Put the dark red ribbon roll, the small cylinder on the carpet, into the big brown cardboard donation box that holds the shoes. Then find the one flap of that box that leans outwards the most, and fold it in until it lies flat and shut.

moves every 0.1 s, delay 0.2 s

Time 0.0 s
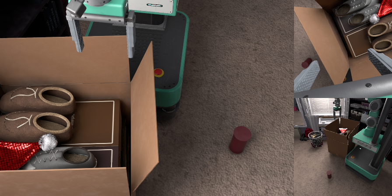C553 R473641390500600500401500516110e479553480

hold
R505502501499499500500
R512506503498497499500
R525513507496495498500
R537520511494492497500
R547525515493490497500
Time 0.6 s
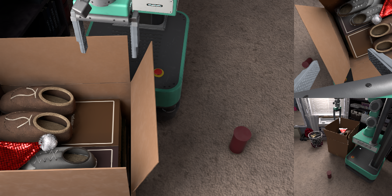C553 R476643390501600498401501513110e479553482

R550528515492489497500
R550531515492489496500
R550532515491489496500
R549533515491489496500
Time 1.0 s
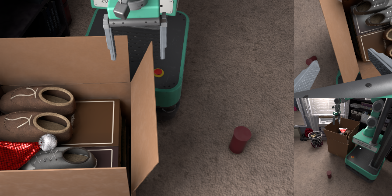C553 R494653396505599489400505499110e482551489

R548534516491489496500
R547536515492489496500
R546537515492489496500
R544538515492489496500
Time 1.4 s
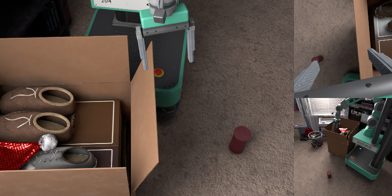C553 R516669403513597477402509481110e485552493

R543540515492489496500
R543541515492489496500
R542543515492489496500
R540543514492489496500
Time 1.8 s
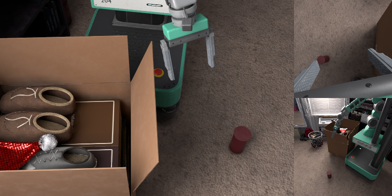C553 R533684409522593470407511466110e490556489

R538544514492489496500
R538546514492489496500
R536546514492490496500
R534547513492490497500
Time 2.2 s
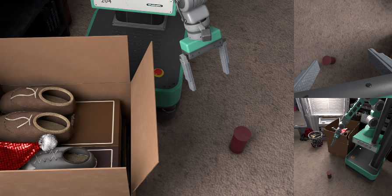C553 R549702415531588465413510451110e499564481

R533549514492490497500
R532550513492490496500
R530550513492491496500
R529551513493491496500
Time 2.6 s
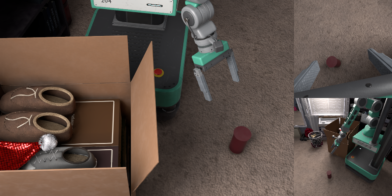C553 R561719420538584461420508440110e509574476

R529551513493491497500
R528553513493491497500
R528552514493491497500
R527550513493491497500
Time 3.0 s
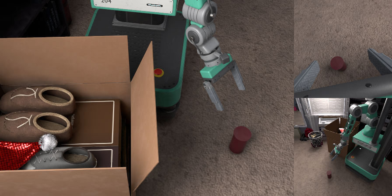C553 R573739426547578459429505430110e521593471

R525546512493491497500
R519538510495493498500
R513526507497495498500
R508513502
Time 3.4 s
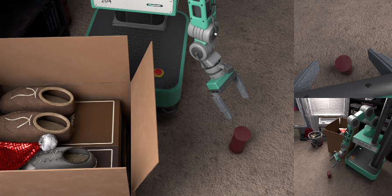C553 R583758431554573458438501422110e530615472

R502506501499499500500
R501501500
hold
hold
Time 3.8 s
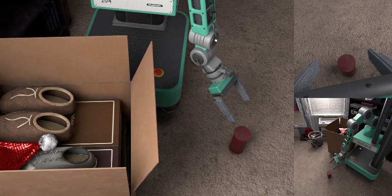C553 R586763432557571458440500420110e532624472

R500501500
R500505500e499505500
R500512500e499512500
R499520500e499520500
R500526500e499526499
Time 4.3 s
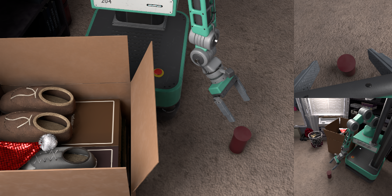C553 R586766432557571458441500420110e532626473

R500529500e500529499
R500527500e500528499
R500524500e500525500
R500524500e499524500
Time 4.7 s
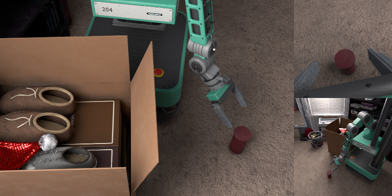C553 R586775432557571458441500420110e532635473

R500524500e500525500
R500522500e500523499
R500520500e500521499
R500518500e499518500
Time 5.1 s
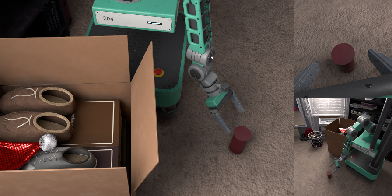C553 R586785432557571458440500420110e532645473

R500512500e499513500
hold
hold
hold
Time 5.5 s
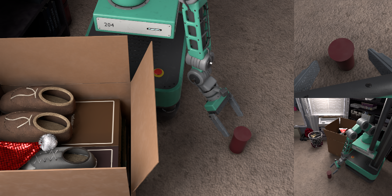C553 R586791432557571458441500420110e531652473

R500500500
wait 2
R503504498499500498500
R506509496498500496500
R511518492495500494500
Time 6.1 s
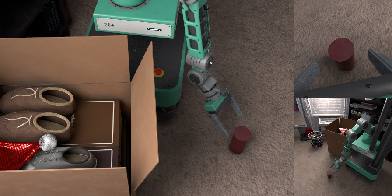C553 R586791432556571458440500420110e532652473

R516525488493500491500
R518528487493500490500
R516525488494500491500
R511516492495500494500
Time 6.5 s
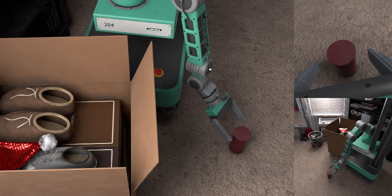C553 R590797429562564454441500420110e531663473

Re508511493
Re514498488
Re515495487
Re515494486
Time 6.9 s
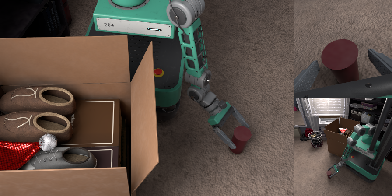C553 R595805426567555450440500420110e529677475

R501501500500500500462
R504506498499500498500
R507510495497500496500
R506511496497500496500
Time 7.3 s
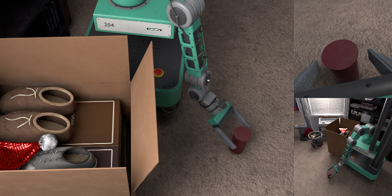C553 R595805426567555450440500420110e529677475

R500501500500500500500
hold
R498502502
hold
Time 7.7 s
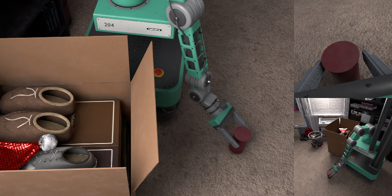C553 R597805425568553450440500420081e529679475

hold
R498502502
Re500499499
Re502498498
R500499500
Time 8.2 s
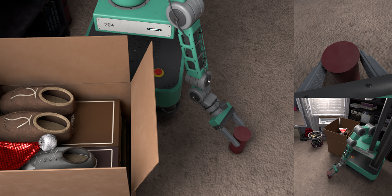C553 R596805425568553450440500420072e529679475

hold
hold
hold
Re500500499
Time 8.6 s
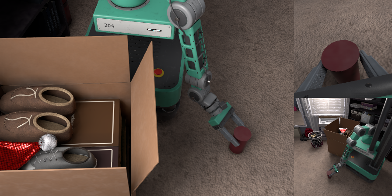C553 R596805426568554450440500420072e530679475

hold
hold
R500500500
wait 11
R500501500
R500506500e500506500
R500512500e500512500
R500515500e500515500
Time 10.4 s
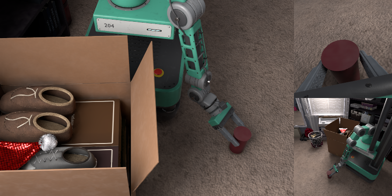C553 R596806426568554450440500420072e530680475

R500510500e500510500
hold
hold
hold
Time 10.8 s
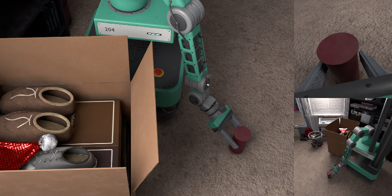C553 R596810426568554450440500420072e530684475

R503498498
R505496495500500500485
R505496496
R502498498
hold
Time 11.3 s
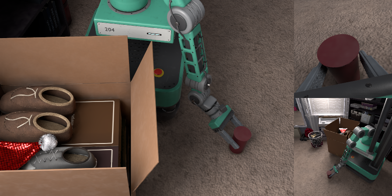C553 R597809424568554450440500420072e530683474

hold
hold
R500499500
R499494500500500500494
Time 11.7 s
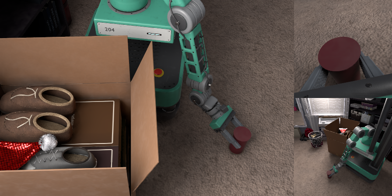C553 R597809424568554450440500420063e530683474

R498486499
R495473498502501501500
R490462497503501502500
R486455495504502502500
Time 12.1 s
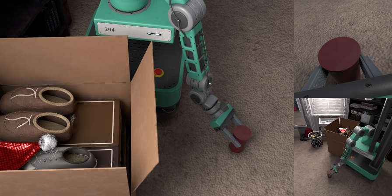C553 R597805424568554450440500420063e530680474

R482455494505503502500
R482459493506503502500
R483464494506503502500
R487475495504503502500
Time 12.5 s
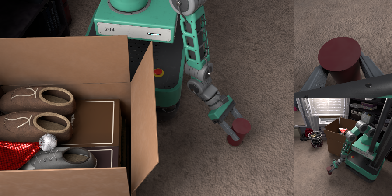C553 R591788422564559451438503422063e530660469

R492484497503502501500
R495493498
hold
hold
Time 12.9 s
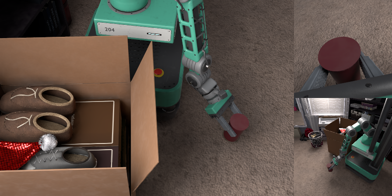C553 R586779421562563453435506424063e527646467

hold
hold
R497492499501501501500
R491483497503502502500
R483469494505503502500
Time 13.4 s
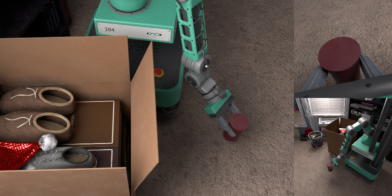C553 R586779421561563453435506424063e526646467

R476459492507504503500
R472451490509506503500
R470449490511507504500
R469449490511507504500
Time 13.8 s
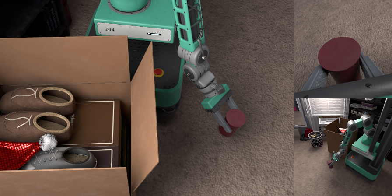C553 R579765418557569455431509428063e521633467

R469448491511507505500
R469448491511508505500
R469449491511508505500
R469449491512508506500
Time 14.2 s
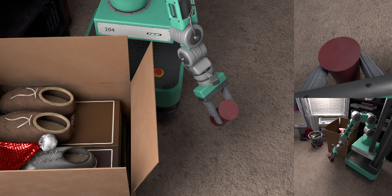C553 R565742414547579461423516438063e506606473

R468448491513508506500
R469448492513509507500
R469448492513509507500
R469447492513509507500
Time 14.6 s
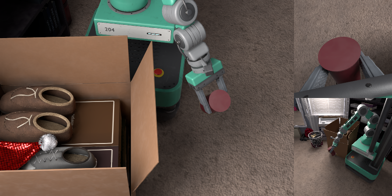C553 R552722411537588470415519450063e495592483

R468447492514509507500
R469448493514509508500
R469448493515509508500
R468448494515509508500
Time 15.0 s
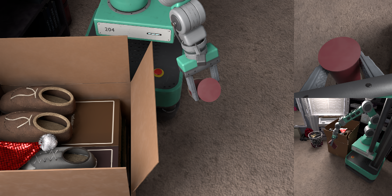C553 R542704408527594481409519463063e490586488

R467449493514509507500
R465449491513508506500
R462452490513508506500
R459455488512507505500
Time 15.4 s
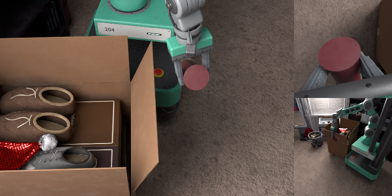C553 R529683405516599496404515478063e487583489

R456460487510506504500
R450470483
R446480481
R444498483501500501500
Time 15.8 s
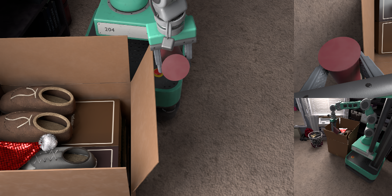C553 R513666400511599509401512488063e485583482

R444512487500499502500
R447527494502499504500
R453535501505500505500
R458543507508501506500
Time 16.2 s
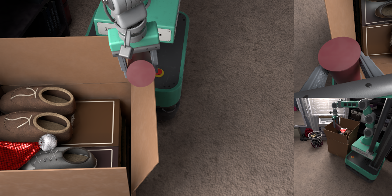C553 R491667394510599510401511488063e479585477

R462546512509501506500
R466549515510501506500
R469551517512502506500
R471552518512502505500
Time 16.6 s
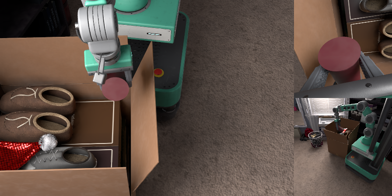C553 R472686398503597523401506490063e477592471

R473553518512502504500
R475553518511502504500
R477555516511501503500
R479556514510501503500
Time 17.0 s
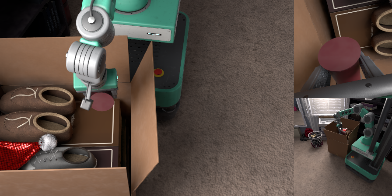C553 R462704404500593537400503494063e476599463

R481558513509501502500
R485558511507501501500
R488557509505501501500
R492551506503500501500
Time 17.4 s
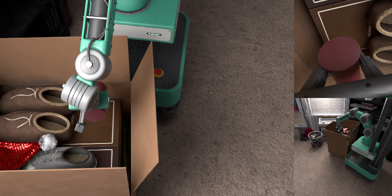C553 R454726409498587549400501496063e473612450

R494543504502500501500
R497531502
R498523501
R499515500
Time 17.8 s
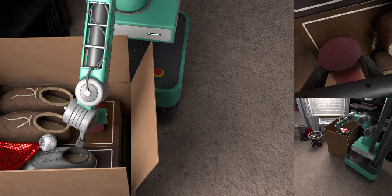C553 R451746412498584554400500496063e470627443

R500510500
hold
hold
hold
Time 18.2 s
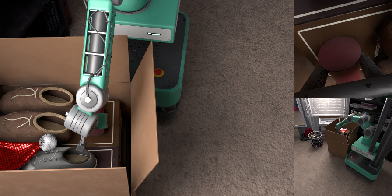C553 R451751412498584554400500496063e470632441

R500500500
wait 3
R500501500500500500511
hold
hold
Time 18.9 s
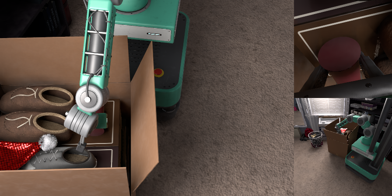C553 R451751412498585553400500496063e470632441

hold
hold
hold
R500499500500500500516
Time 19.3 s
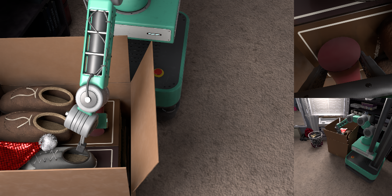C553 R451751412498585553400500496072e470632441

R500495497
R501490493
R503476487500502500500
R505461483499505501500
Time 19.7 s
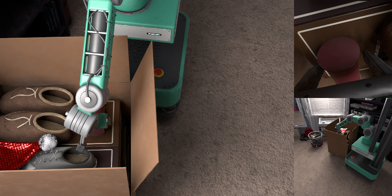C553 R451750411498584553400500496090e470631441

R508448482497509503500
R512445489496514504500
R515448496496517505500
R515453501495519505500
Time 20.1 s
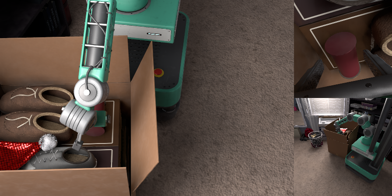C553 R453737405500586552400498503090e471625443

R516457504495520505500
R515457505495520505500
R516458506495519504500
R516459506495519504500
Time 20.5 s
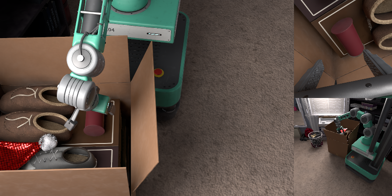C553 R459715405506590543405491531090e471607457

R515459505494520505500
R515459505495520505500
R516460504495520505500
R518465504495519504500
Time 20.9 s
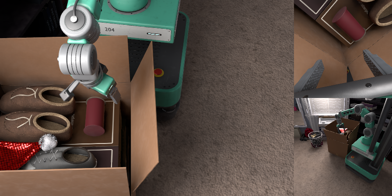C553 R466698407509594534418488556090e473595469

R519470503494519504500
R520475502494519505500
R522478502495520505500
R523482501495520505500
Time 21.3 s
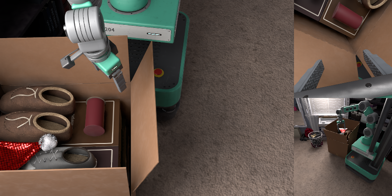C553 R472686409510596524433488574090e475589478

R523486501495519505500
R524489500494519505500
R525492500494519505500
R526494500494519505500
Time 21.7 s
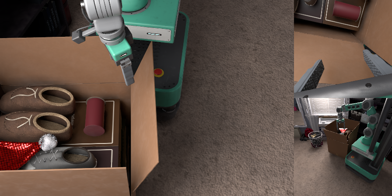C553 R481678409508599514457491590090e478584488

R526496500495518505500
R524497499495517504500
R519499499496513503500
R513499500497508502500
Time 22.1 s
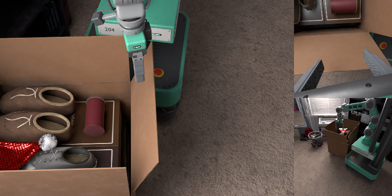C553 R492676409503600504486497599090e482582496

R507500500499504501500
hold
hold
hold
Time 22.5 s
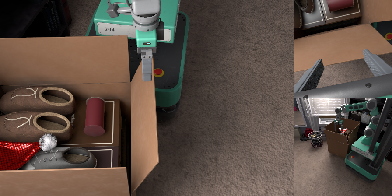C553 R497675409500600500497500600090e483582497

R508501500
R518501500
R530503500
R536506500
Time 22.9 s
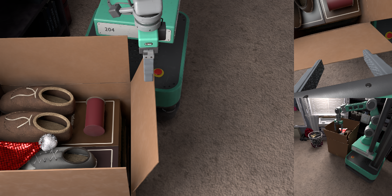C553 R500676409500600500496500600090e483582497

R533516501
R523526501
R505534500
R489534499
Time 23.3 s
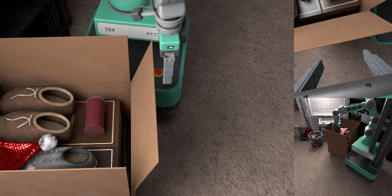C553 R512680410500600500496500600090e485583494

R474523499
R464511499
R458502499
R457499499
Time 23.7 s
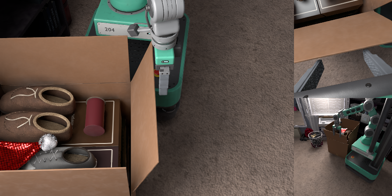C553 R506691409500600501496499600090e486584491

R455497499
R452499499
R448503498
R445507498
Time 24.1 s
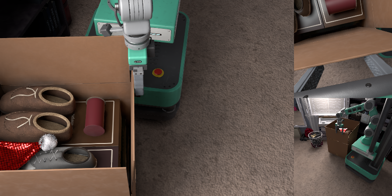C553 R489690409501600501496499600090e482584492

R445513498
R446518498
R451526498
R454532499
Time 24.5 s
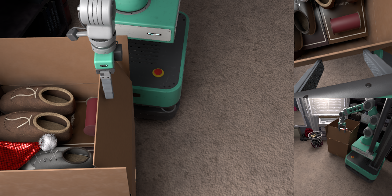C553 R464695407501600501496499600090e477585489

R459539499
R464542499
R472543499
R480541499
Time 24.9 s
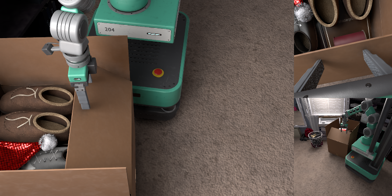C553 R449707407501600501496499600090e472588483

R487537499
R491533500
R495525500499500501500
R497518500
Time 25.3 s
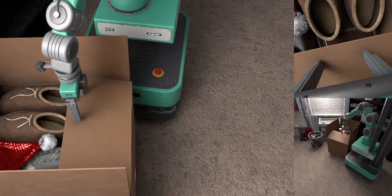C553 R441723407501600501496499600090e467595474

R499513500
R499509500
R500505499
R500503500
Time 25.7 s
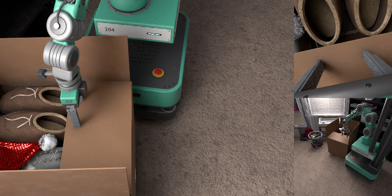C553 R440730407500600500496500600090e465598470

R500502500
R500503500
hold
R500502500
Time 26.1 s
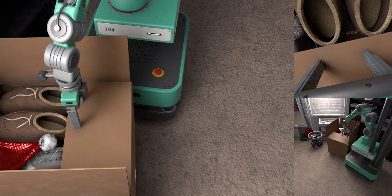C553 R440732407500600500496500600090e465599469

hold
R500501500
hold
hold
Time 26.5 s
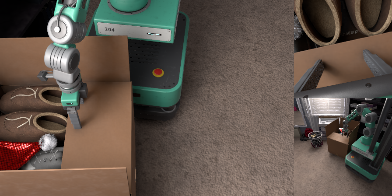C553 R440732407500600500496500600090e464600469

R500492500500500500520
R501482500
R503465500
R507453500
R512445500
R517444501
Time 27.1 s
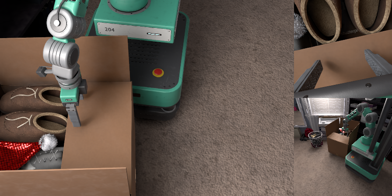C553 R441723407500600500496500600105e467594475

R521444501
R522445501
R521448500
R519454501
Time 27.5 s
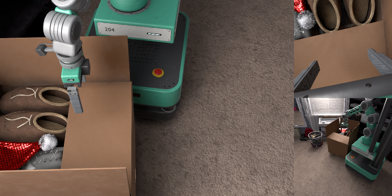C553 R448701407500600499496501600110e473586486

R514466501
R509478501
R504490500
hold
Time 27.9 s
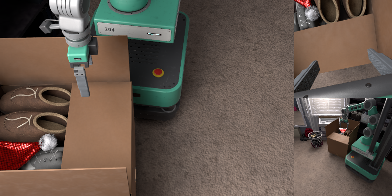C553 R454684407500600500496500600110e476583492

R500500500
hold
hold
hold
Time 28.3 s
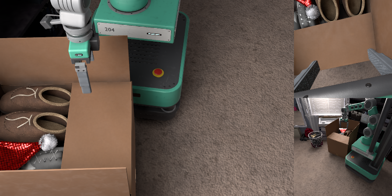C553 R455682407500600500496500600110e476583492

hold
hold
hold
hold
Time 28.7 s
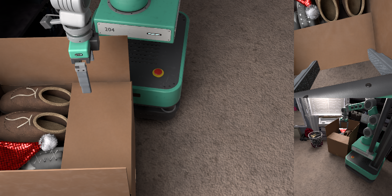C553 R455682407500600500496500600110e476583492

hold
hold
hold
hold
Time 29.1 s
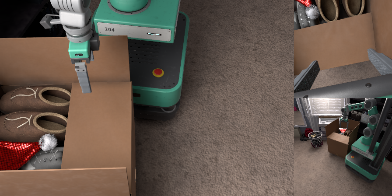C553 R455683407500600500496500600110e476583492

done
